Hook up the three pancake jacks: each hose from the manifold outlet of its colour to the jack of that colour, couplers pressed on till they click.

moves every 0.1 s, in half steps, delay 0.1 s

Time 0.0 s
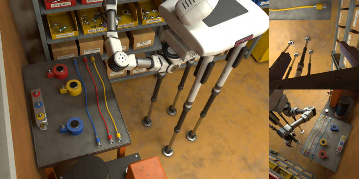C554 R494812577500600499448501585110e509780492

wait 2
R504502503503498496500
R510504510506494493500
R517506518508488489500e501500496
R524506523512484484500e503498495
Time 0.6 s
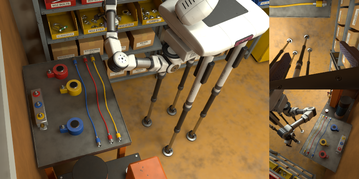C554 R496813578503600502445500584110e509781492

R533504529517480477500e504502493
R539504537520474472500e502508492
R544500544520468465500e500510490
R549492549521462457500e500510490
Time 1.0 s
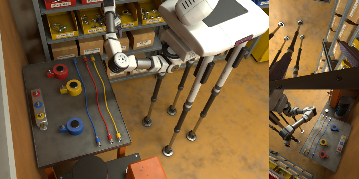C554 R503814585519597515432501574110e509781490

R550482553521456449500e502508488
R549472557520450443500e503510486
R546460563520444435500e503512484
R539446565517440426500e504514482
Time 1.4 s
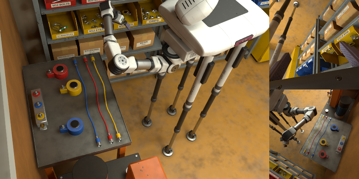C554 R513810596543582538416521550110e509783489

R527432565514436415500e504514482
R507418565509434406500e504516482
R485410562506432395500e504516482
R460406557501432386500e504518482
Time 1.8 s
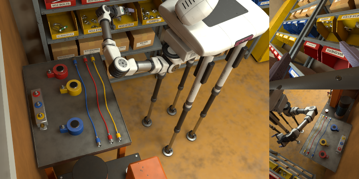C554 R517795609558546567428568515110e510785485

R431408547499434377500e504520480
R400418536497436369500e506518479
R373436522496438362500e506518479
R351458510495442356500e506520479
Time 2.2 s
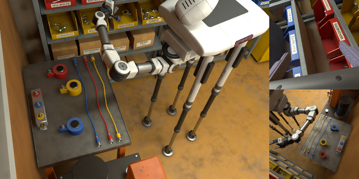C554 R502778619541502591506600495110e511788482

R336488494499444351500e506520481
R327522478502446345500
R328556462504448344500
R338588446508448344500
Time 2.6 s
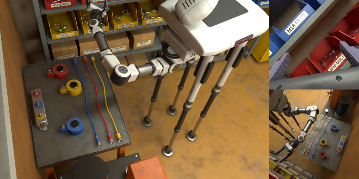C554 R468778617492485599589543513110e513791478

R353608432511448347500
R372616420518448353500
R392616412522448364500e510510484
R415616409527448373500e512504484
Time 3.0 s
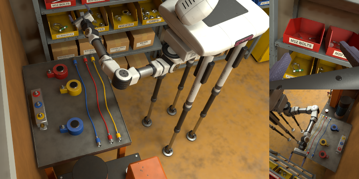C554 R440799603452509587570444544110e514794474

R435612409527446379500e511500486
R457610411530446386500e508502489
R475606415528446394500e511500486
R492600421527446399500e511502486
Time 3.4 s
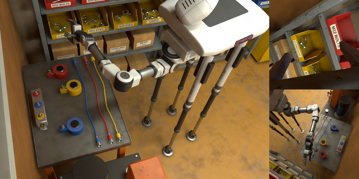C554 R428825582442544569476410537110e517795470

R506590430524448407500e508502489
R518582434522450413500e508498491
R524570442519452420500
R531560451517456428500
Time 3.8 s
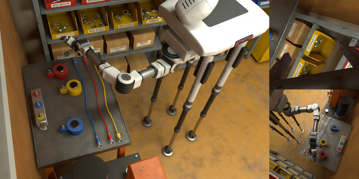C554 R430840570453565559423436509110e519796468

R533550460513460435500
R534542464512464443500
R531532470508470451500e508496493
R528526475506474460500e505494497
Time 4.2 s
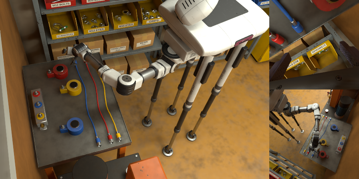C554 R437850561469578555405476480110e520797467

R522518482505480468500e502496498
R519514488505484475500e503502496
R512508492504490482500
R507506495500494490500
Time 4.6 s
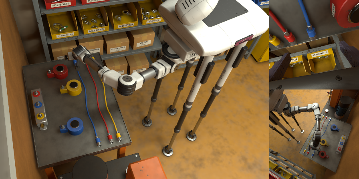C554 R441854558478581554406498466110e521796466

hold
R500500500500500500500
hold
hold
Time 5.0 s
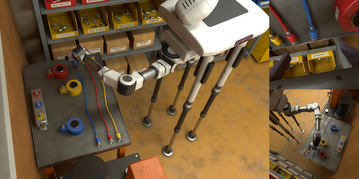C554 R442854557480582554407500464110e521796466

R496512509500502500460
R492524519500504500460
R489532524500504500460
R489534522
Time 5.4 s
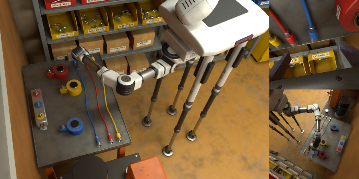C554 R441857560481582554406500466110e519798467

R492534519500502500460
R493536515500502502460
R493538513500502500471e487512514
R495538513e487514514
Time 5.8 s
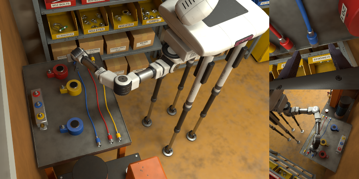C554 R439864564481582554405500468055e516802470

R496536509
R496538507
R497534504
R497528504
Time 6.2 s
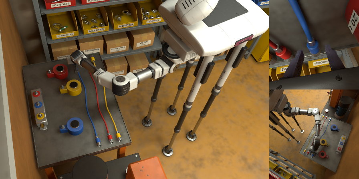C554 R438872566482582554405500468048e514806472

R500516502
hold
hold
R500500500500500502460
R500500500500500502460
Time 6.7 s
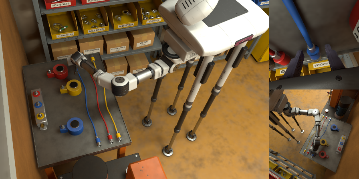C554 R438875566482582554405500468048e513808473

R500500500500500500460
hold
R500500500500502500460
R500500500500502500472
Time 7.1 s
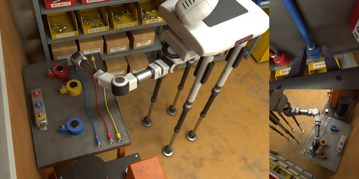C554 R438875566481582554405500468024e513808473

R500500500500500500500
hold
R500498498498500500500
R502486492489508496500
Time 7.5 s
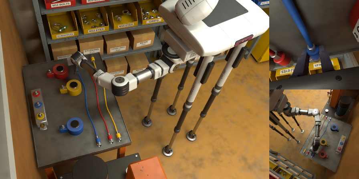C554 R438875566482582554405500468023e513808473

R501470484479516494500
R497458475473522494500e485448532
R495456464471524494500e484446536
R491458453469524493500e487454534
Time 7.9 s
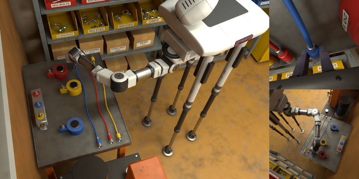C554 R438870563489588545403499477023e511802477

R487460446466522495500
R482464439466522497500
R479466432468524497500
R475468423467524499500
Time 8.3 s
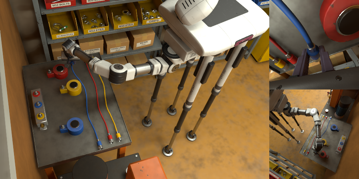C554 R435862552498597525400499494023e509794483

R472470421467524501500
R469472416467522503500e497472524
R467474413467522503500e497476522
R464476409468524506500e499480516
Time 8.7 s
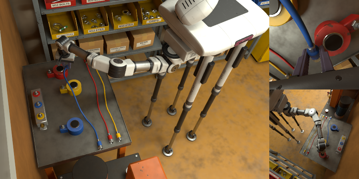C554 R429856536500600503401500511023e507789488

R462478408468524508500e500484512
R460480408468524508500e502486509
R460480408467522510500e501488504
R458484407469522512500e504488499
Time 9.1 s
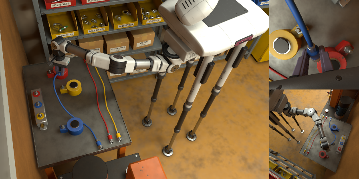C554 R422851517494598481404500528023e507786491

R458484407469524512500
R458484409470524514500
R459486414470524514500e509508475
R460490418470522516500
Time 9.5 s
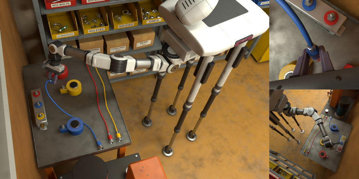C554 R412847496480590461411500545023e509785489

R461492424472522517500
R461494431472524519500
R464494435474524519500
R465496442475524521500e518514461
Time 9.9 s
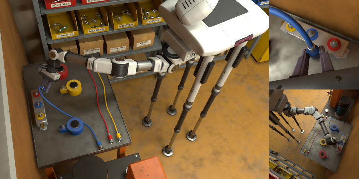C554 R405846483465579450418500557023e511786485

R468498446475524521500
R470502457477524522500
R474502468479520520500
R485502483487512514500
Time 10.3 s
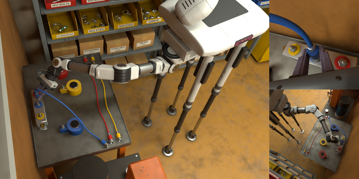C554 R398846472445564446429500571023e514788477

hold
hold
hold
hold
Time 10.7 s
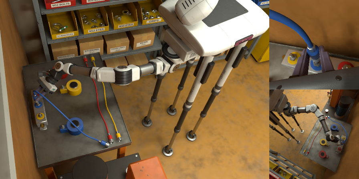C554 R396846470439557446433500575023e515788476

hold
hold
hold
hold
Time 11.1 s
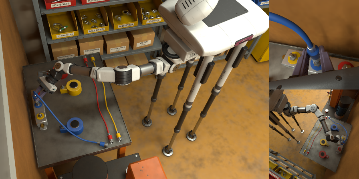C554 R396846470439557446433500575023e515788476

hold
hold
hold
R500500500498502500500
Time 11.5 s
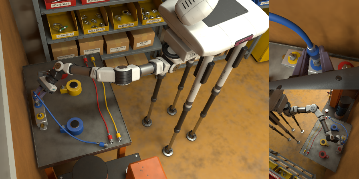C554 R396846470439557446433499574023e515788476

hold
R502506498500500498500
R505512497
R505520497500500498500
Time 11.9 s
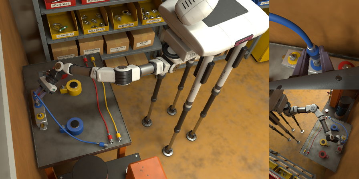C554 R396847470439558446434500575023e515789475

R502524498
R500526500
R500526502
R500532500
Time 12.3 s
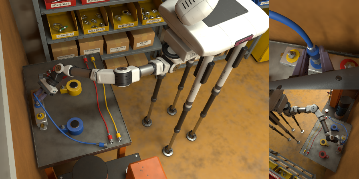C554 R396851469439558446434500575023e515791475

R498530498
R500526498
R498534498503500496500
R498540498
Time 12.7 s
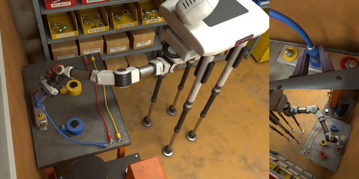C554 R396854470438557446434500575023e515793474

R498546498
R498550498504500493500
R499550496508500493500
R499554496508500491500
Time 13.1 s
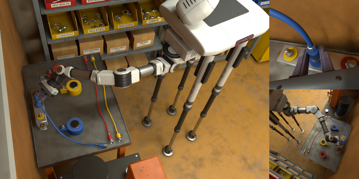C554 R396854470438556445434501575023e514794475

hold
R494508499500500500500
hold
hold
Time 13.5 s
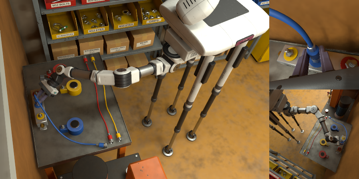C554 R396854470438556445434501575023e514794475

hold
hold
R495502497
R495496497
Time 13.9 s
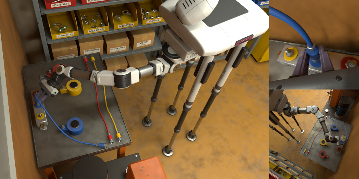C554 R396854470438556445434501575023e514794474

hold
R495494497
hold
hold
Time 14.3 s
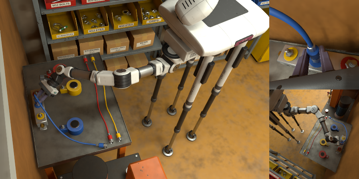C554 R396854470439556445434501575023e515794474

R500500500500500500500
hold
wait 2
R500500500500500500521
hold
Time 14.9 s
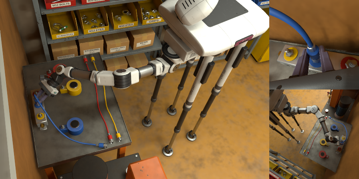C554 R396854470438556445434501575023e515794474

hold
hold
hold
hold
R504498503503502496500
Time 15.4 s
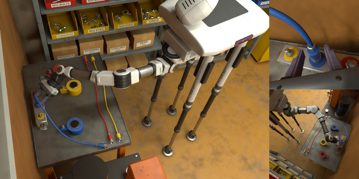C554 R396854470438556445434501575044e515794474

R518492510513508488500
R534486515520512482500
R549484508521516478500
R562490497520516473500e549470459
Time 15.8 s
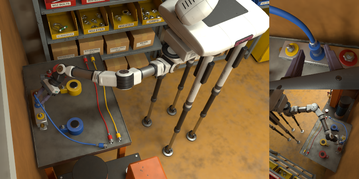C554 R401852472441566454438500579044e518791471

R570494480520516472500e554474456
R576496469521516470500e556482455
R581498456521518470500e559492451
R585498446519518469500e561498453
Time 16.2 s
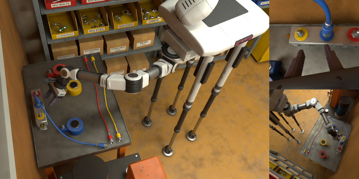C554 R416851467452582470447500585044e528786462

R588502439517516469500e558504457
R590504433517516469500e551510462
R591504427515516468500e548514465
R591504425515516468500e541512472
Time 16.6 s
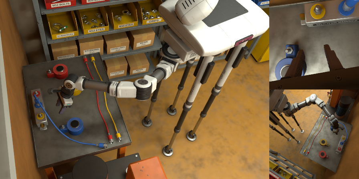C554 R433851455468594486458499591044e540786453

R589506427513516468500e533508480
R587508424511516468500
R589508425511516468500
R589508425511514468500
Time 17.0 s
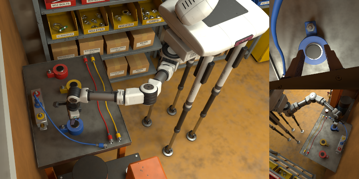C554 R451852439489599497468500595044e548789448

R587510428509516465500e503512496
R584512432507516465500e494508501
R581512437507516465500e485508503
R577514443505516464500e481514504
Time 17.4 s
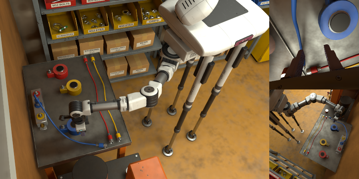C554 R469853425512599504479499598044e549792447

R569516451505516464500e472516508
R562520460503516464500
R555520471503516464500
R543518480502514470500
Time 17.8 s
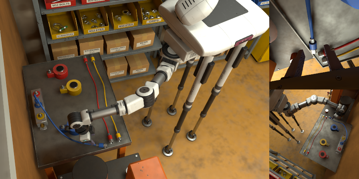C554 R483857415537593505490499599044e545795448

R522510490
R507502497499502494500
hold
R500500500
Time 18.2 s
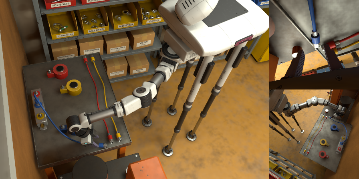C554 R487858413547588503494499600044e542798449

R502506502500506498504
R511514506499518494500
R516524512498528489500
R520532512499532487500
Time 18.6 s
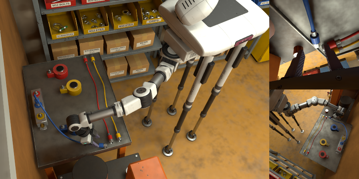C554 R489860414550587499502500600044e542798449

R518540514499530487500e509500496
R516548512498524491500e508506493
R511546508497516493500e503510496
R507538504
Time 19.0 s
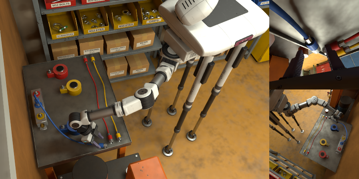C554 R492869417555583488522500598048e544798448

R504524503500504498500
R502512500
hold
hold
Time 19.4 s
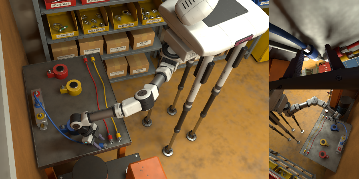C554 R493873417556582486524500597048e545800447

R500500500500498500460
R500500500500498500460
R500500500500500500460
hold
hold
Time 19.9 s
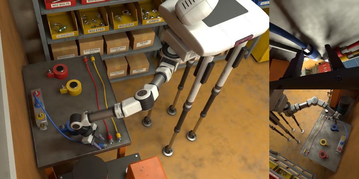C554 R493873417556582487524500597041e545800447

R500500500500500500466
hold
hold
R500500498500500502500
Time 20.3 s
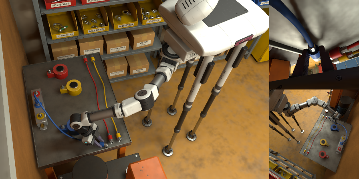C554 R493873417556582487524500597024e545800447

R494486501502500511500
R485468503505500524500
R474454507507500534500
R467452510508498539500
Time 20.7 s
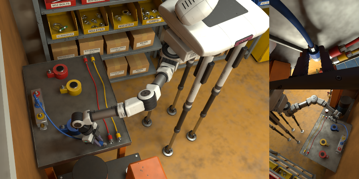C554 R491869417547588488524500597024e548798446

R460456514510498539500e543476489
R454460515510498539500e540478492
R449462518510498541500
R447466520510498541500
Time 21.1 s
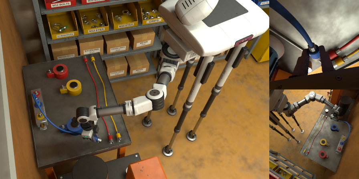C554 R482861420521598495522500597024e557793443

R445470519508500540500
R443474521508500540500
R440476522508498540500e526510491
R440478522510498541500e522516490
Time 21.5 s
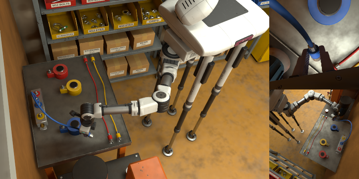C554 R471855425492600502522500598024e564793441

R438480522510500539500e518522492
R438484522508500540500
R439486520508498540500
R441488518508498540500
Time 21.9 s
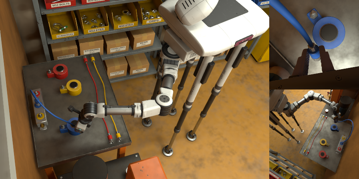C554 R458851430465593508521500598024e568798439

R443490519508498540500
R445494519508498540500e514542493
R448494516508498540500
R450496514508500540500
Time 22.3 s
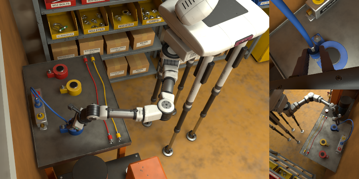C554 R446850433440579512519499598024e571806438

R454500513506500540500
R461504510506498538500
R474502507505498526500
hold
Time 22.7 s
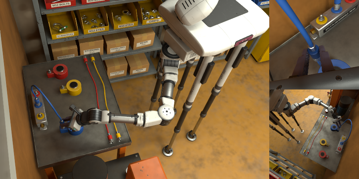C554 R437850436421559515519499598024e573819437

R498498502499500504500
hold
hold
hold
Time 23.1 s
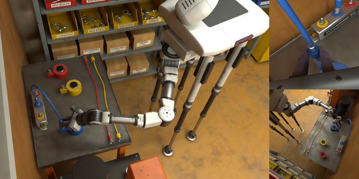C554 R437850436419557515519500598024e574822437

hold
R501500506
R502502511502500502500
R502502511
hold
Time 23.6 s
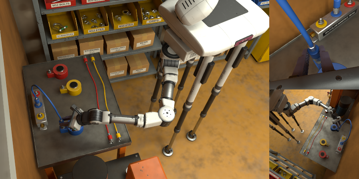C554 R437850438419556516519500598024e575822437

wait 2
R500502500
R500508500
R500514500
R500520500
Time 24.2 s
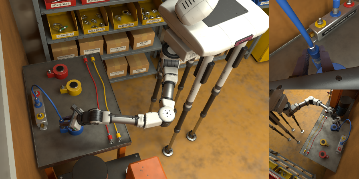C554 R437851438419556516519499598024e575823437

R500526500
R500528500
R500524500
R500518500
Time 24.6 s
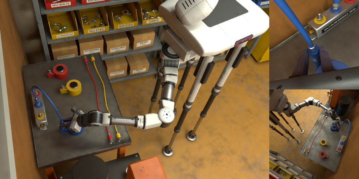C554 R437856438419556516519499598023e575826438

R500524500
R500530500499500494500
R500536500
R498542500
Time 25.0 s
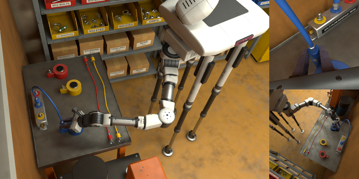C554 R437856438417554515519500598023e575828438

R498546498500502490500
R500546498
R500546498499500487500
R500548498499498485500
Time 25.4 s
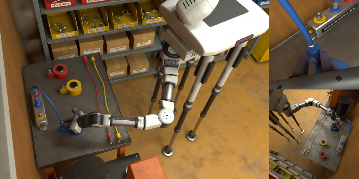C554 R437857438417554516520500598024e575829438

R498550498
R498550498
R498548498
R498548498
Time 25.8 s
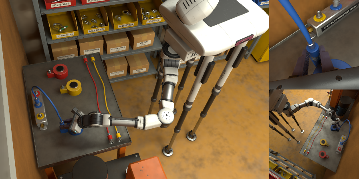C554 R437858438418555516519500598024e575829438

R500548498
R500550498
R498550498
R498550498
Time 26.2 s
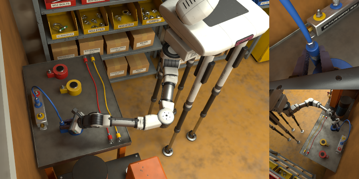C554 R437859438418555516519501598024e575830438

R498550498
R498552498
hold
R498554498
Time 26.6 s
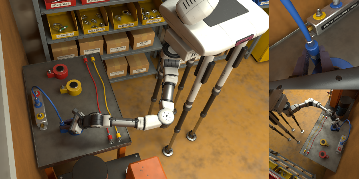C554 R437860438418555515519501598024e575831438

R498556498501500486500
R496508497500500498500
hold
R495506497500500498500
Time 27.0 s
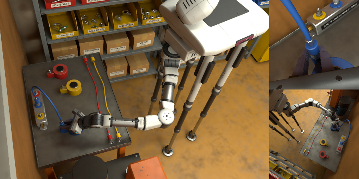C554 R437860438417554515519501598024e575831439

hold
hold
R496500497
R496494497
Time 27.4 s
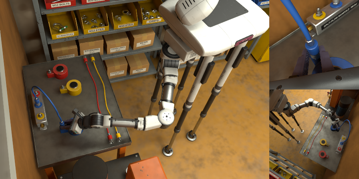C554 R437860438418554515519501598024e576831439

R496492497
hold
hold
R500500500500500500500
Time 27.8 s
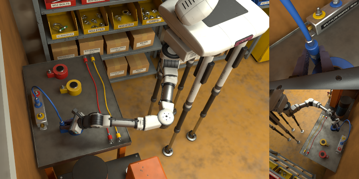C554 R437860438418556515519501598024e575831438

hold
hold
hold
R500500500500500500520
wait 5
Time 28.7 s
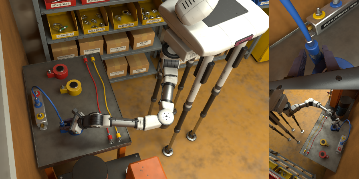C554 R437860438418556515519501598043e575831438

R506498499501502496500
R521492496499508487500
R536488493497514477500
R548488494494520470500
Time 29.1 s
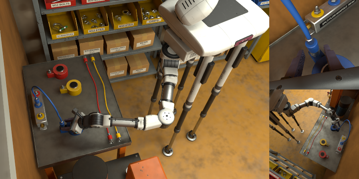C554 R440859438422560518523500597044e575829438

R554490497490522467500
R555492499489522467500e499444496
R555494501488520469500
R557496502486520469500
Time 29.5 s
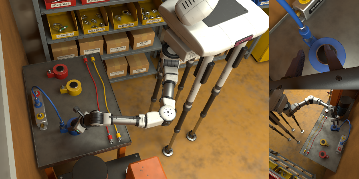C554 R451857437441577523537500593044e575820437

R557496502486520469500
R556496504484520468500
R556496504484520470500e493450503
R556498504482520470500
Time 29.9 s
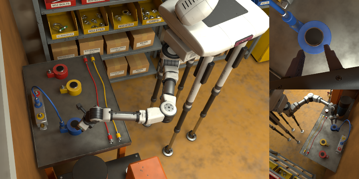C554 R463856437462590521550501587044e575811437

R557498502481520472500
R556498504481520472500
R554498503479520473500
R553500503479520473500e498454508
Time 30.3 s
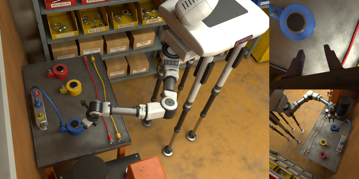C554 R474855437483598512561500579044e575802438

R553502501477520473500e498456508
R551502500477520475500e498460508
R549504500476520477500
R547504498474520476500
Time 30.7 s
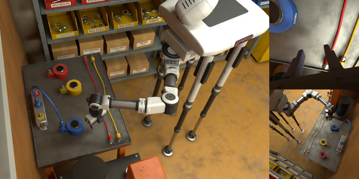C554 R486856437504600495574501568044e575792440

R546504497474520476500
R540504496472518478500
R538508494472518480500
R534508493472518480500e491468512
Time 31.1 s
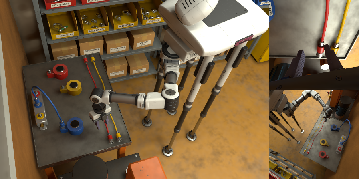C554 R495857436517595474582501557044e574786441

R533510490471520482500e492480509
R527510487471520482500e492504500
R524512485471518484500e490510498
R518512483470518486500
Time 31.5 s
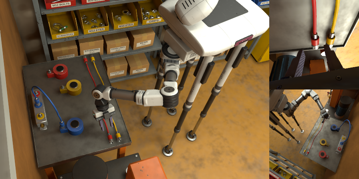C554 R500858434523587455589501546044e573784442

R513510486472516488500
hold
hold
R500500498500500500500
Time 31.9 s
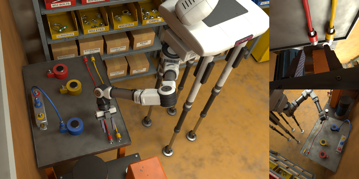C554 R503860432523577441592501538044e571783443

hold
R503508495500502500500
R508528481500504500500
R512548470500506498500
R510556471500506500500
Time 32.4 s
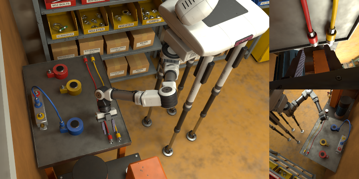C554 R504864430523577440593501536044e572784442

R506552481500506500500
R502540490e497518495
R501526496e494508499
R500512498
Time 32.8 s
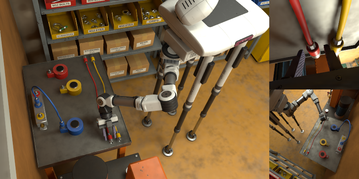C554 R505873426521577440594500533044e573790440

R500504500
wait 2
R500498500500500500460
R500498500500500500460
R500500500500500500460
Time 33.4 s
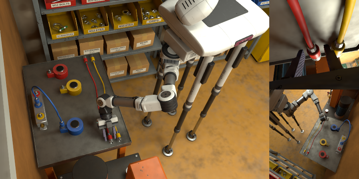C554 R505874426521577440594501533044e572790440

hold
hold
R500500500500500500470
hold
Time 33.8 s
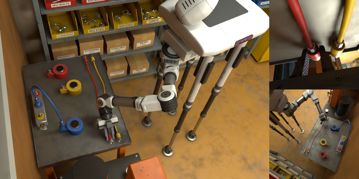C554 R505874426521577440594501533024e572790440

hold
R498494502504496501500
R494480509513488505500
R487466516523482509500
R477458522526478514500
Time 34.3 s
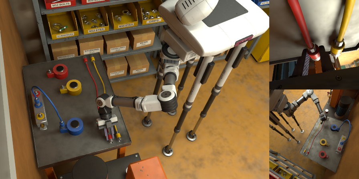C554 R504873427522579443593500536023e573790440

R468460526528476514500
R459462530528476514500
R448464534527476516500e479506502
R439466538525476517500e473506503
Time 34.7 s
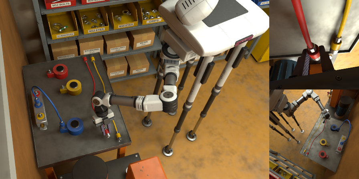C554 R498865432522590463586500551023e573791440

R430466541525476519500e467510503
R426470544525476519500e460516504
R419472546522476521500e458518506
R412472549522476521500e453516509
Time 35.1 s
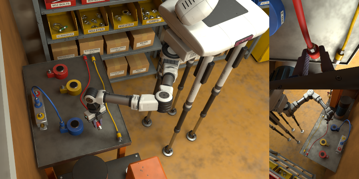C554 R485858440514598483576500566023e566793441

R408472550522476523500e451516510
R405476554520474523500e452518513
R401478555519474524500e452516515
R398478556517476526500e452516516
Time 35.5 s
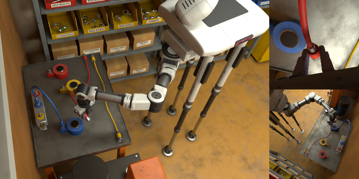C554 R466853450501600499563500578023e556796443

R397480554517476526500e451516518
R394482556515476528500e451516520
R394484556515474528500e450514522
R396486556514474530500e455516521
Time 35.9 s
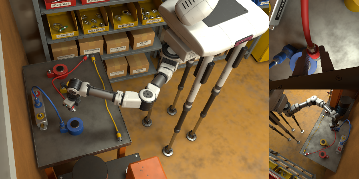C554 R445849462483598509548500588023e545800447

R397488552512474529500e456514524
R398490550510474529500e458512526
R400492551508474530500e458516526
R404494547508474530500e464512525
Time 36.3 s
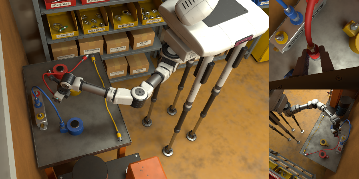C554 R424846473462592513531500595023e535802452

R409498544506476532500
R414500539504474531500
R419502536504474531500
R426504532502474531500
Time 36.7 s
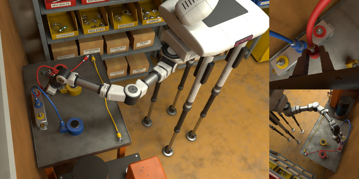C554 R405846483442581508514500599023e527805458

R435506525500476529500e472506525
R447508518499478526500
R463506511500482520500
R483504505500490512500
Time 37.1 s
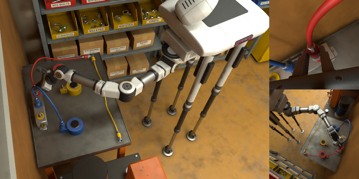C554 R391847488427568498497500600023e521807464

hold
hold
hold
hold
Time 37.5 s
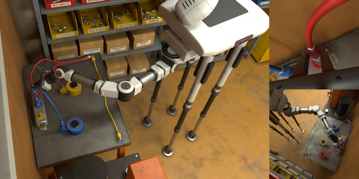C554 R389848489423564494492500600023e520808464

R500500500
hold
hold
hold
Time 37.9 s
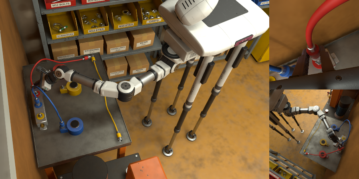C554 R389848489423564494492500600023e520808464

hold
R505504505
R509506508502502502500
R509506506
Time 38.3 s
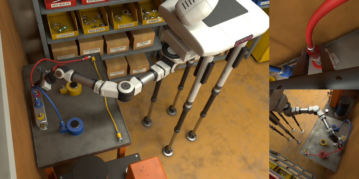C554 R389848489423564494492500600023e520808464

hold
hold
hold
R500502502
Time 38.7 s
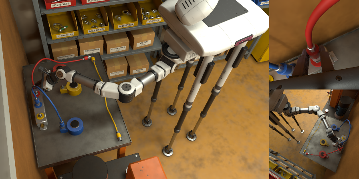C554 R390849490423563495493499600023e521809463

R500508500
R500516500
R500522500
R500524500
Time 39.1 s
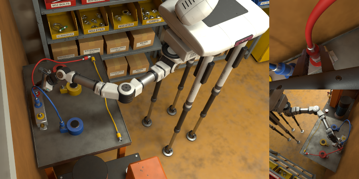C554 R390851490423563495493499600023e521810463

R500526500
R500524500
R500520500
R500524500
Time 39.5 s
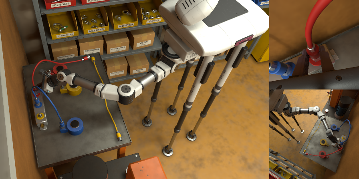C554 R390855490422562495493500600023e521813463

R500530500
R500536500501500494500
R500542500502498492500
R500548500500498490500
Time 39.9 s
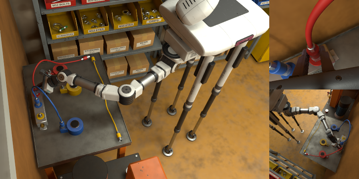C554 R390855490421561495494500600023e521814463

R500552500
R498554500502500488500
R498556500503500486500
R496506499500500500500
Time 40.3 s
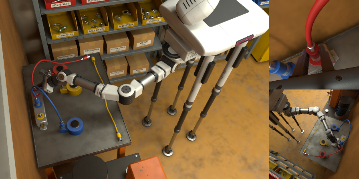C554 R390855490421561494493500600024e521814463

hold
hold
hold
hold
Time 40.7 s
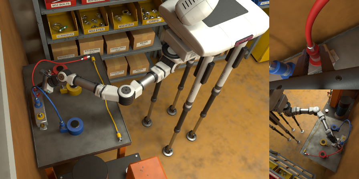C554 R390855490421561494493501600023e521815463

R496500499
R496494499
R496492499
hold
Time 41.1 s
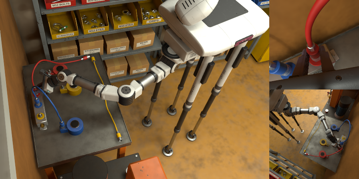C554 R390855490421561494493501600023e522814463

hold
R500498500
hold
hold
hold
R500500500500500500500
hold
hold
hold
R500500500500500500521
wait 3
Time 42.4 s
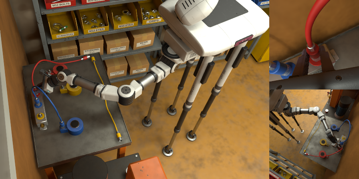C554 R390855490421561494493501600024e521814463

hold
hold
R504498501500500498500
R520492502503496486500
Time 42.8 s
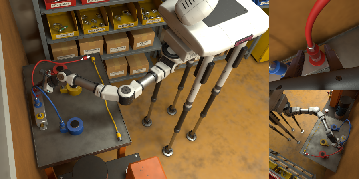C554 R390855490421561494493501600044e521814463

R537486508503494474500
R551486521505494466500
R557490532505492464500e489460512
R558494543506492462500e484460519
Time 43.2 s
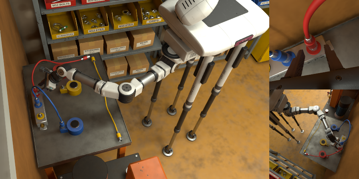C554 R398853493434575493489499599044e521810463

R558496555506492460500e480464527
R557498567506492460500
R558498575506492460500
R557500581508492461500
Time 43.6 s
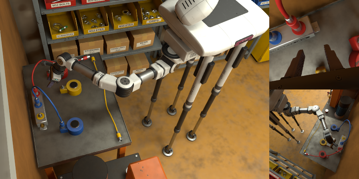C554 R410852504456590493483500598044e518803468

R555500587508490461500e465486550
R552502595508492461500e461486559
R551502598510492463500
R551506600510492463500
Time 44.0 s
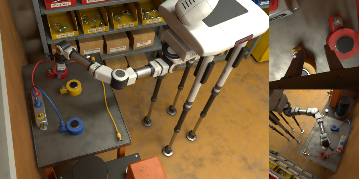C554 R421851522482598496477500597044e511800477

R550506602510490461500
R548508602512492462500e465512568
R547508600512492464500e470514567
R545510595512492464500e474520566
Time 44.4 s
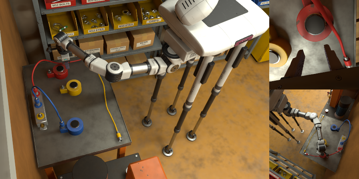C554 R431853543508600503470500596044e503802491

R544512595514492464500e474526568
R543514589514490464500e476530565
R541516580514490464500e484532558
R538516571516492464500e487532554
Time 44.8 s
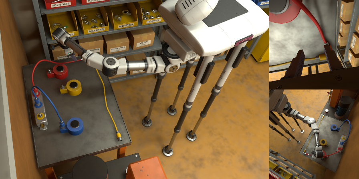C554 R440855561533594513464500593044e498806504

R534518560516492464500
R533520548516490464500
R528518534515492468500
R517512518510496480500
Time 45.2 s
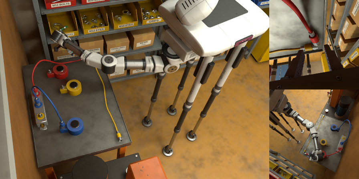C554 R448859573554581525458500591044e496814514

R507504508
hold
hold
R511516504500492502493
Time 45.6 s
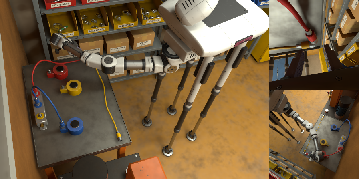C554 R449860575558577528457500590044e496817517

R525532507500484500500
R529542508500484500500
R521542506500488500500
R513538505
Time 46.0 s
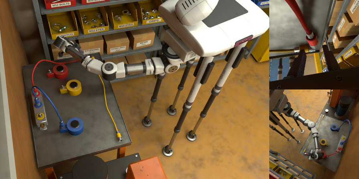C554 R454866576555577533449500586037e497822508

R508530502
R504516501
R502506498e501496496
R501500496
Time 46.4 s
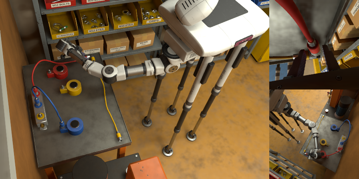C554 R455871577554577534448500585037e498826506

R501500496
R500508498
R500514498
R500516500
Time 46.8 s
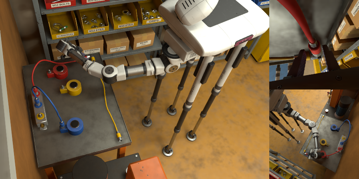C554 R455872576554577534448500585037e498825505

R500512500
R500508500
hold
hold
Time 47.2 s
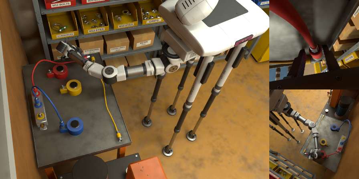C554 R456874576554577533448500585037e499826505

hold
R500500500500500500463
hold
hold
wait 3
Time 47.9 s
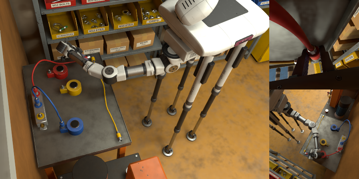C554 R456874576554577533448500585024e499826505

R496492497497498505500
R491476494491496514500
R482460488485496523500
R475452484482496529500
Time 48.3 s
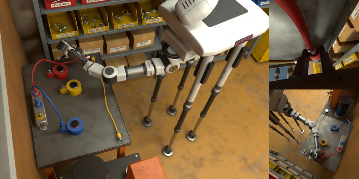C554 R455873575551580532447500585024e499824504

R468454479479496530500
R463458474479496530500e502440488
R458462469479496530500e504444489
R454464466479496530500e506446491
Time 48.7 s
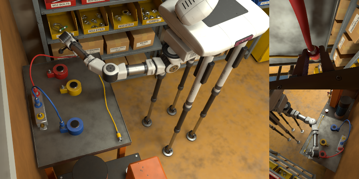C554 R448864571532593521445500583024e499814500

R450468463479496530500
R447470460477494530500
R445472458477494532500
R445476458477496532500
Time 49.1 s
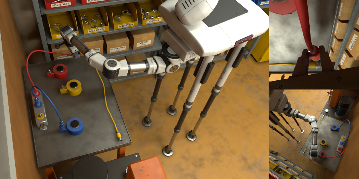C554 R438857564510599507442500582024e500804499

R444480456477496530500e506466499
R443482458477496530500e506470501
R444484456477496530500e504474503
R445486458477496530500e503478505
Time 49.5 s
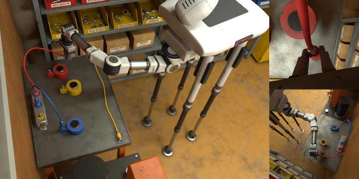C554 R427853555488599491440500580024e501797499

R444488456477494530500e503480505
R447492458475494530500e503484507
R449492459475496530500
R451494461475496530500
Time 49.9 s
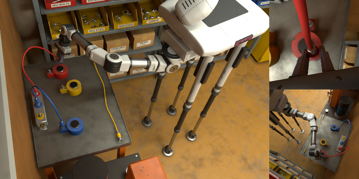C554 R415850546469592475437500578024e501793500

R453500462475494530500
R458504465475494530500
R464504468476496528500e498498512
R469504473476496526500e497500516
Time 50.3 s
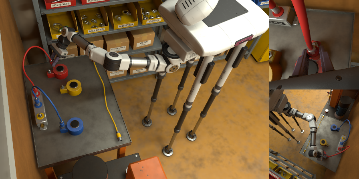C554 R405850538452577459435500576024e501793502

R477504481481498521500e495502513
R489504492
hold
hold
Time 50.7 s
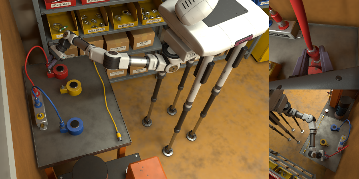C554 R401851534443564449434500575024e500793505

R500500500
R499506496502498498500
R499512494
R499518496502500498500
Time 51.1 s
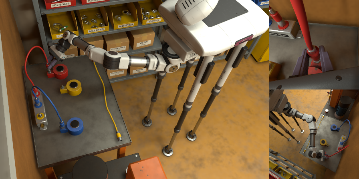C554 R401852534443565449433500574024e500794505

R498524498
R500526500
R498532498
R496528497
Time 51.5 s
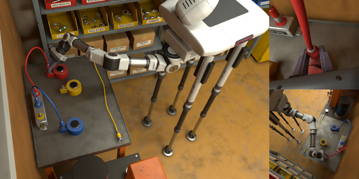C554 R401856534443566450433499575024e500796504

R498522498500498500500
R498528498
R498534498503500496500
R498540498
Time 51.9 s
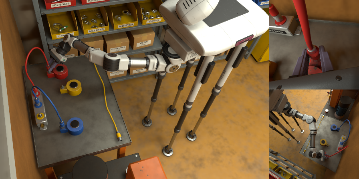C554 R401857534443564449433499574024e499798505

R496544497505500495500
R498546498507500495500
R498548498508500493500
R498550498
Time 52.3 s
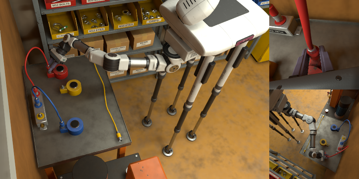C554 R401857534443564449433500574024e499799505

R494508499500500500500
hold
hold
hold
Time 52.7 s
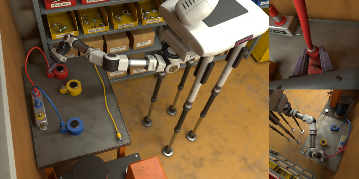C554 R401857534443564448433501574024e499798505

hold
R496500499
R496494499
hold
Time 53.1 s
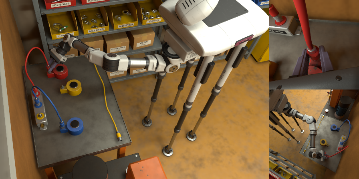C554 R401857534444564448433501574024e499798505

hold
R500500500500500500500
hold
hold
hold
R500500500500500500524
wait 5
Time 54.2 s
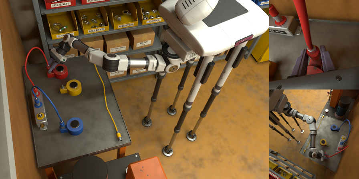C554 R401857534443564448433501574035e499798505

hold
hold
R505498505505498497500
R516492513512490490500
R528488522520484484500
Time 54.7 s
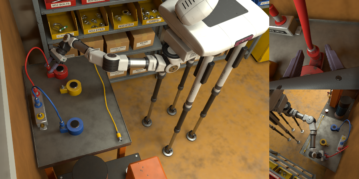C554 R401857534444565449433501574048e499798504

R539488529523482478500
R547492528525480479500
R552494527525478479500e502492502
R554494526524478481500
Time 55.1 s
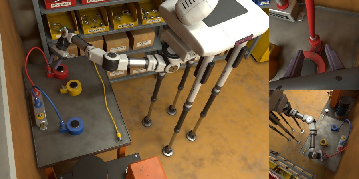C554 R408855539460579454424499565048e499798506

R555492528526480481500
R558496526528480481500
R560498525528480483500
R560496525528478483500e508504471
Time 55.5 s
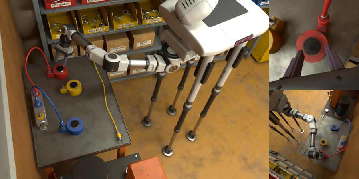C554 R420854544477591465415499553048e500798503

R562496525528478483500e508506469
R562496525530478486500e512510460
R562498525529480488500e513518456
R563498523531480488500e516520450
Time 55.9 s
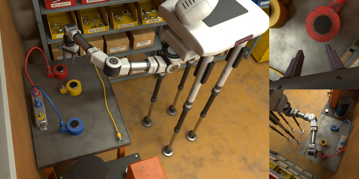C554 R433853550492598481408500539048e502799496

R563500523531478490500e519522449
R561502523531478490500e521528447
R558504524530478492500e523530450
R556504524532480492500
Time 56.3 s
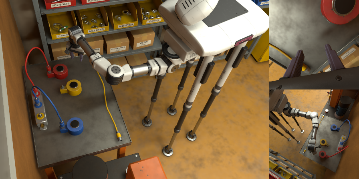C554 R445853555500600502403499524048e505804486

R554504524532478494500
R550504525532478494500
R546508524531478496500
R542510525531480498500
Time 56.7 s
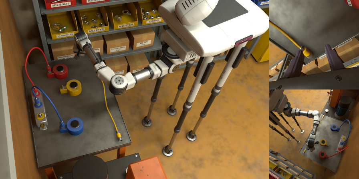C554 R457854560502597524400500509048e511812475

R538510524533478501500e540548453
R534510525533478501500e539550461
R526514524533478501500
R517516524530480502500
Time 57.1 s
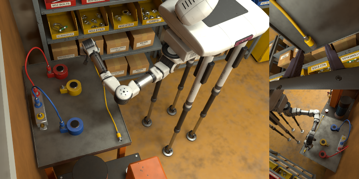C554 R465856565497589545400500493048e519822466

R510518522530478504500
R504514519525482505500
R501508513516490503500
hold
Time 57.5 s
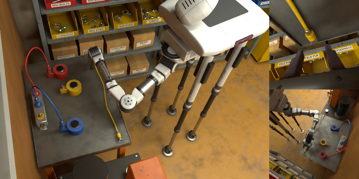C554 R467859570487578561402500479048e526835462

R500500500
R500500498500500500500
R499508504500496500500
R498530520500490500500
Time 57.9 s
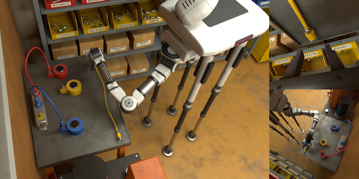C554 R468859570486576563403500477048e527836461

R498550530500488500500e494516511
R498560528500488500500
R500556518500492500500
R500542510
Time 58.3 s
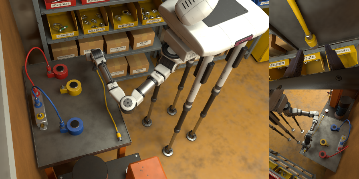C554 R467868575481576562404500470048e526839463

R499528504
hold
R500504500
hold
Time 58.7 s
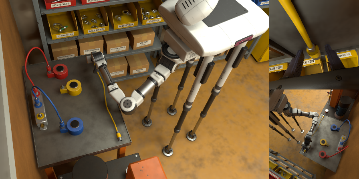C554 R467874576480576562405500469048e527843464

hold
R500500500500500500460
R500500500500500500460
R500500500500500500460
hold
R500500500500500500460
R500500500500500500471
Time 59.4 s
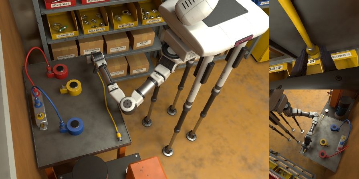C554 R467874576480576562405500469024e527843464

hold
hold
R501494496496502499500
R499480487486510497500
R495464476479518494500e468436506
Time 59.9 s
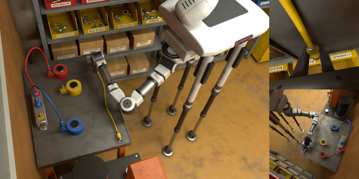C554 R467873576481577560405500470023e527843464

R489456463475522493500e465426509
R484454452473524494500e469426510
R478458440470524496500e473432513
R472460431470524496500e477434514
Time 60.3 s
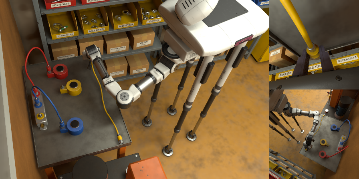C554 R465865567493588547401500486023e521829466

R465462421470524498500e484434509
R461464414469524500500e488436508
R458466409467524501500
R455470403467524501500
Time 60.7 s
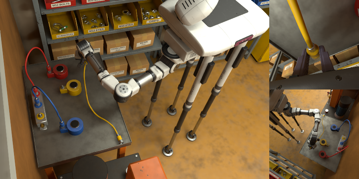C554 R457857551501596528400500503023e517816468

R451474400469522504500
R450476398471522504500e501454504
R450476396470522506500e504454503
R448478395470522506500e501460506
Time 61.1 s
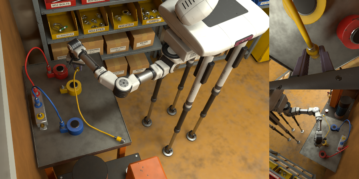C554 R447852530501600507402500519023e516807469

R448482395470520508500e501470504
R446486395469520510500e504472503
R447486393471520510500e506476499
R447486393471522512500e507478497
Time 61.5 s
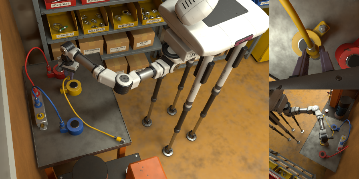C554 R436848509495599487406500534023e516800470

R447490393471522512500e511480494
R446492395470522514500
R446494397472522517500
R446494399472522519500
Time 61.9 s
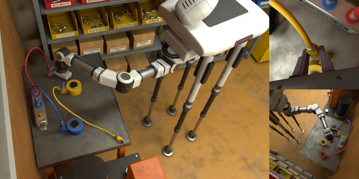C554 R424846485482593468413500550023e518796469

R447498403472522519500e515496485
R447500409472522519500
R450500416473522521500
R453504423475522521500
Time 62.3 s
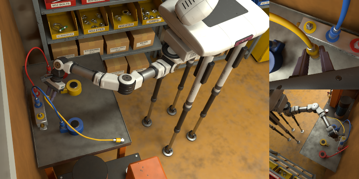C554 R413846466465582455422500562023e521797466

R455506429475522521500e517514479
R459508440477520522500e516512481
R465508454481516521500
R475508472487514516500
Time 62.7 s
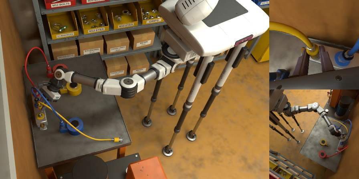C554 R405847454449570450430501572023e523799463

R486504487
hold
hold
hold
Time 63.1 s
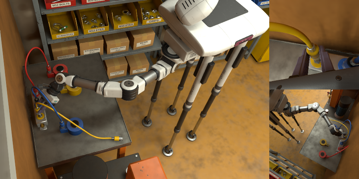C554 R403847451443565449434500575023e524801461

hold
R506502501
R509504504500500502500
hold
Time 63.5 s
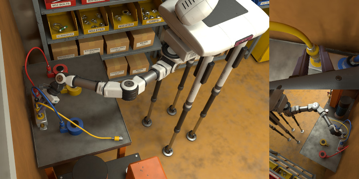C554 R403848451443565449434500575023e525801461

hold
hold
hold
R502502498
R502508498
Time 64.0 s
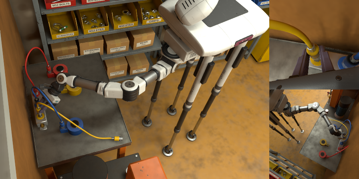C554 R404848452442564449434499575023e525801460

R502516500
R500522500
R500526500
R500528500500498498500
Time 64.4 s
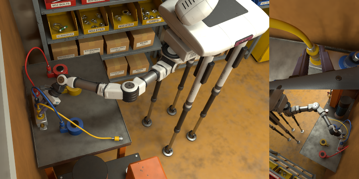C554 R404851452442563449434499575023e526802460

R502534500
R502524500
R502524500
R502530500
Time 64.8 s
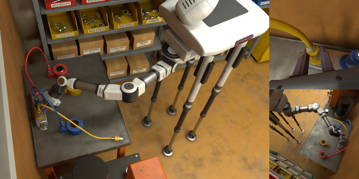C554 R404854452442563449433499574023e525805460

R502536500503500495500
R502542498
R502546498506500493500
R502550498
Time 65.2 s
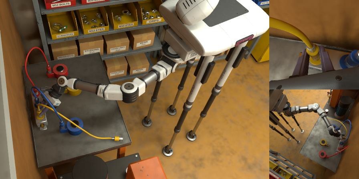C554 R404854452441563449434499575023e525806460

R502552498506498491500
R504550499508498491500
R496506499500500500500
hold
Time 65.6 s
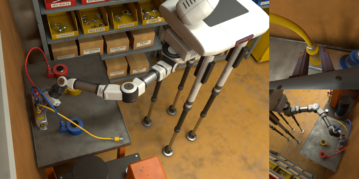C554 R403855452442562448434500575023e524806461

hold
hold
hold
R498498498
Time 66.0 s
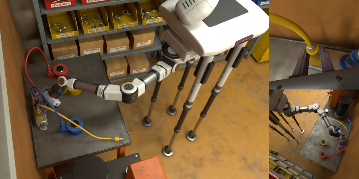C554 R403855452442562448434501575023e525806460

R498492498
hold
R496492497502500500500
hold
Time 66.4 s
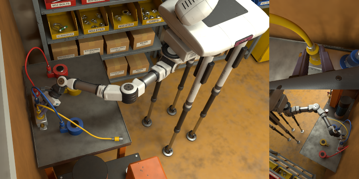C554 R403855452442563448434501575023e525806460

hold
R500500500500500500500
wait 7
R500500500500500500521
hold
hold
hold
hold
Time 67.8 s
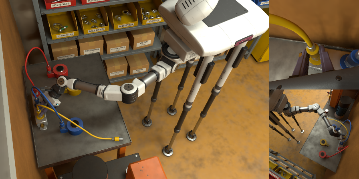C554 R403855452442563448434501575034e525806460

hold
hold
R511496506505502497500
R527488518512506490500
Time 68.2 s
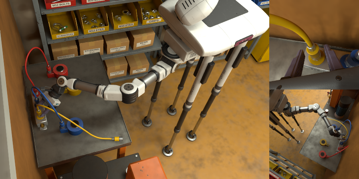C554 R403855452442563449434501575044e525806460

R550484523520512482500
R569484523522516474500e548474467
R585490512523516470500e554472464
R595494504523516470500e563476462
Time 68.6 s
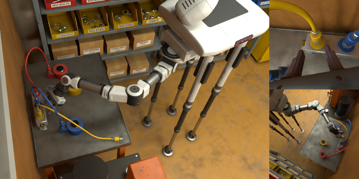C554 R415852456448577462441500581044e531803455

R606498491521516470500
R612500481521516468500
R616500473519516467500
R617502467519516467500e572492470
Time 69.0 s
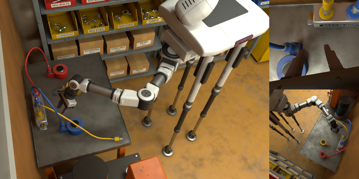C554 R436851453463590479449499586044e545799447

R616504463517516469500
R615506459515516468500
R613508456515516466500
R614508452515514466500e552500486
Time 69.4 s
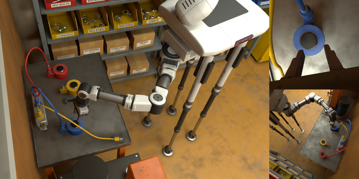C554 R460851446482598493459499591044e559799442

R615510450513514466500e549494490
R613512450511514466500e542494493
R608514451512516464500e534498495
R604514454512516464500e523496497
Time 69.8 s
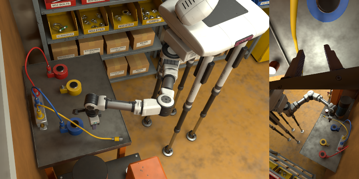C554 R482853436505600502469499595044e569798439

R597516457510516461500e514486501
R587516463508516463500e503474505
R574518470508516463500e488472508
R564520479508514463500e478474510
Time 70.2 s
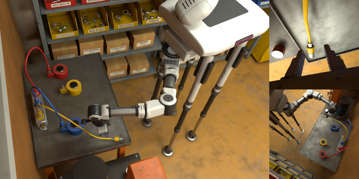C554 R502856427531595507479499598044e573796439

R541516488504510472500e478484508
R520508494501506486500e485490505
Re496498501
hold
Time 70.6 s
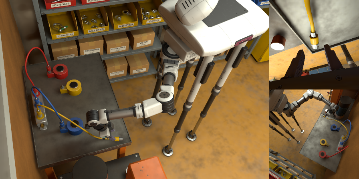C554 R509859425546588507486499599044e569792440

hold
R505508503501502494500e491498502
R517520508502508482500e476492507
R523534509503512476500e468498508
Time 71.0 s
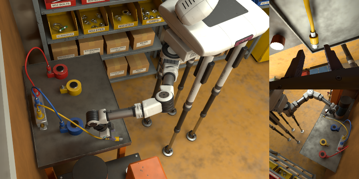C554 R510861426551586507488499599044e567791441

R525544507501512474500e468510506
R521550506502508480500e473518503
R513548505500506488500e474508505
R508538502499502494500e483502505
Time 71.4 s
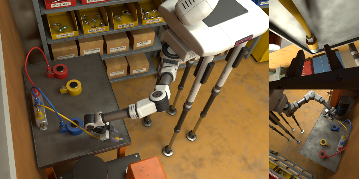C554 R514869427562578505494499600044e563793442

R504526501e489504502
R502516500500500500500
hold
hold
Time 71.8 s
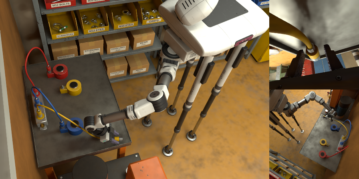C554 R515874427564577504495500600044e560794442

R500500500500500500460
R500500500500500500460
R500500500500500500460
hold
R500500500500500500463
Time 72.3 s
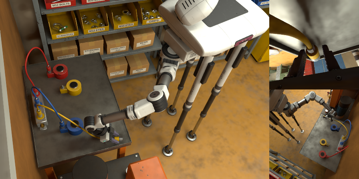C554 R515874427564577504495500600030e560794442

hold
hold
R493488503500500508500
R484472509498500518500
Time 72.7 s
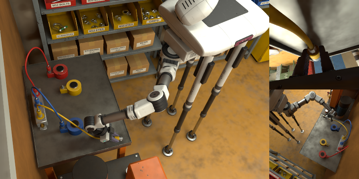C554 R515874427564577504495500600023e560794442

R470456518498500530500
R455450531499500536500e540454504
R442450545498498540500e534458505
R433454557498498540500e528472504
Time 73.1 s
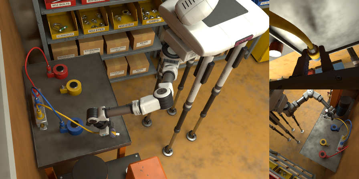C554 R508865432545589503495500600023e567788442

R425460566498500540500e524502495
R419462573498500538500e513508495
R416468579498498538500e500500500
R413472582498498538500e489494504
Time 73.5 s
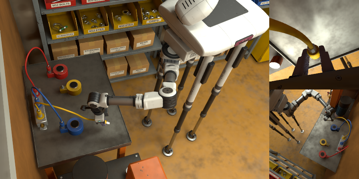C554 R493857446518598501494500600023e571785442

R411476584499500536500e483496505
R413478584499500535500e476518499
R413482586499500535500e468530497
R413486584499500536500e465524501
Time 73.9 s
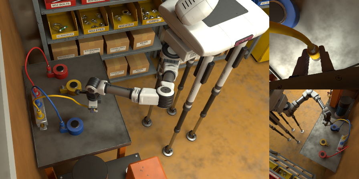C554 R475853463493600500493500600023e568785443

R411488584499500536500e458510507
R411488584499500536500e452506513
R409490583499500536500e448506516
R409494583496500538500e448510516
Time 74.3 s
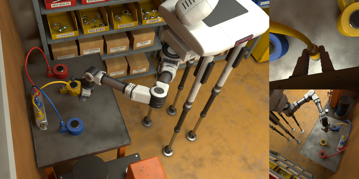C554 R456850480468595498493499600023e559789444

R410496579496500540500e445510519
R413498574498500540500e447514520
R419502565498498540500e449522518
R425502556498498540500e452532516
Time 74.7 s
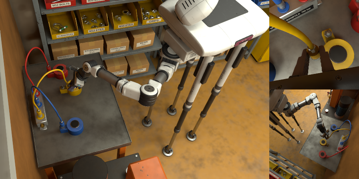C554 R438850496443582497493499600023e548791448

R436506542497500536500e463536511
R449506528497500532500e472538508
R469504514497500522500
R486500507498500512500
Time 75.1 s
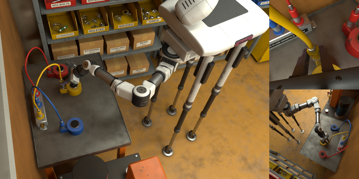C554 R426851505425566495493499600023e540797450

hold
hold
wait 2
R500500498
R500500498
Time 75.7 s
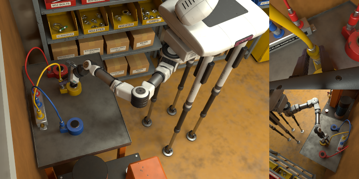C554 R425851505423564494493500600023e539800451

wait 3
R502504500
R505510503
R507516504
R504522503
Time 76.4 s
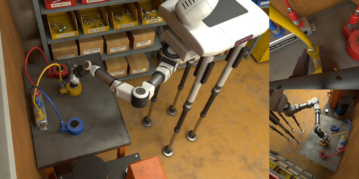C554 R426852505423564494493500600023e539800450

R500526500
R500526502
R500526500
R500524500
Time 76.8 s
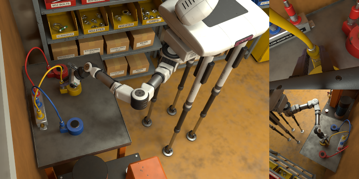C554 R426856506423564494493500600023e539804450

R500524498
R500530498
R498536498501500494500
R498542498
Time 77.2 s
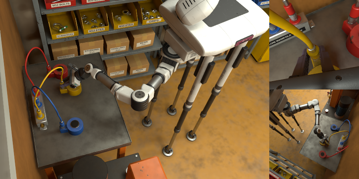C554 R426857506422562494493500600023e539806450

R498544498502500490500
R498546498
R498546498502500488500
R498548498
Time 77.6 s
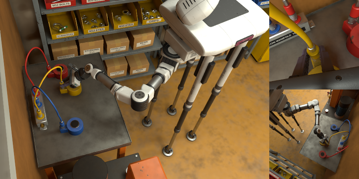C554 R426858506421562494493500600023e538807450

R496506499500500500500
hold
hold
hold
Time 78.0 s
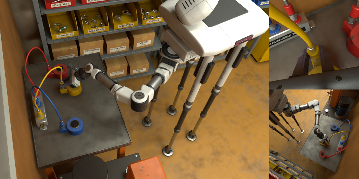C554 R426858506421561494492500600023e539808449

hold
R496500499
R496494499
R496492499
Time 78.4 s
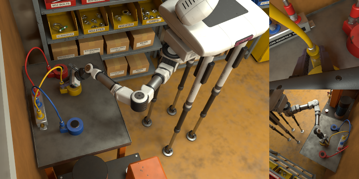C554 R426858506421561494492500600023e539808450

hold
hold
R500498500
hold
hold
hold
R500500500
hold
hold
hold
R500500500500500500537
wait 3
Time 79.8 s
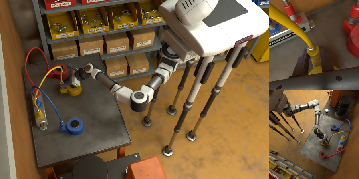C554 R426858506421562494492500600023e539808450

hold
hold
hold
hold
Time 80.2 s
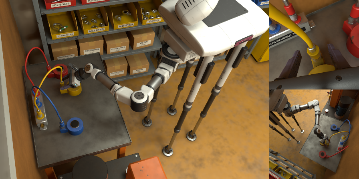C554 R426858506421562494492500600060e539808450

R504498499
R521490496
R543482491
R568476477e561480470
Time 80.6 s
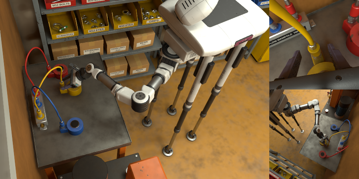C554 R429856505421562494492500600060e540807449

R585476467e586476461
R594478460e598474463
R590480462e598476469
R578484469
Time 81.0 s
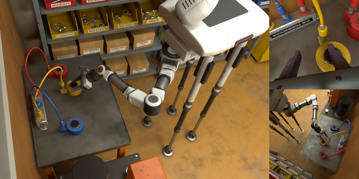C554 R446852499421561494492500600060e555803442

R560486478
R533492489
hold
hold
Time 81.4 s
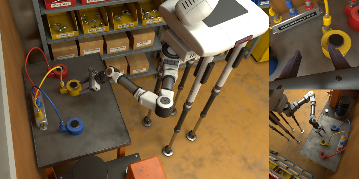C554 R456849495421561494492500600060e570800439

hold
hold
hold
hold
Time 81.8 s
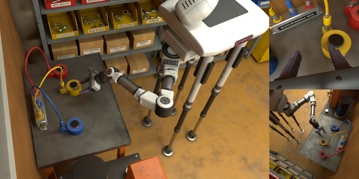C554 R456849495421562494492500600060e569800439

hold
hold
hold
hold
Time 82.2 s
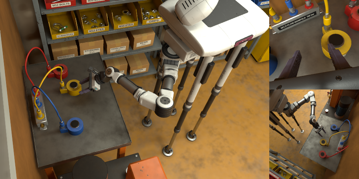C554 R456849495421562494492500600060e569800439

done
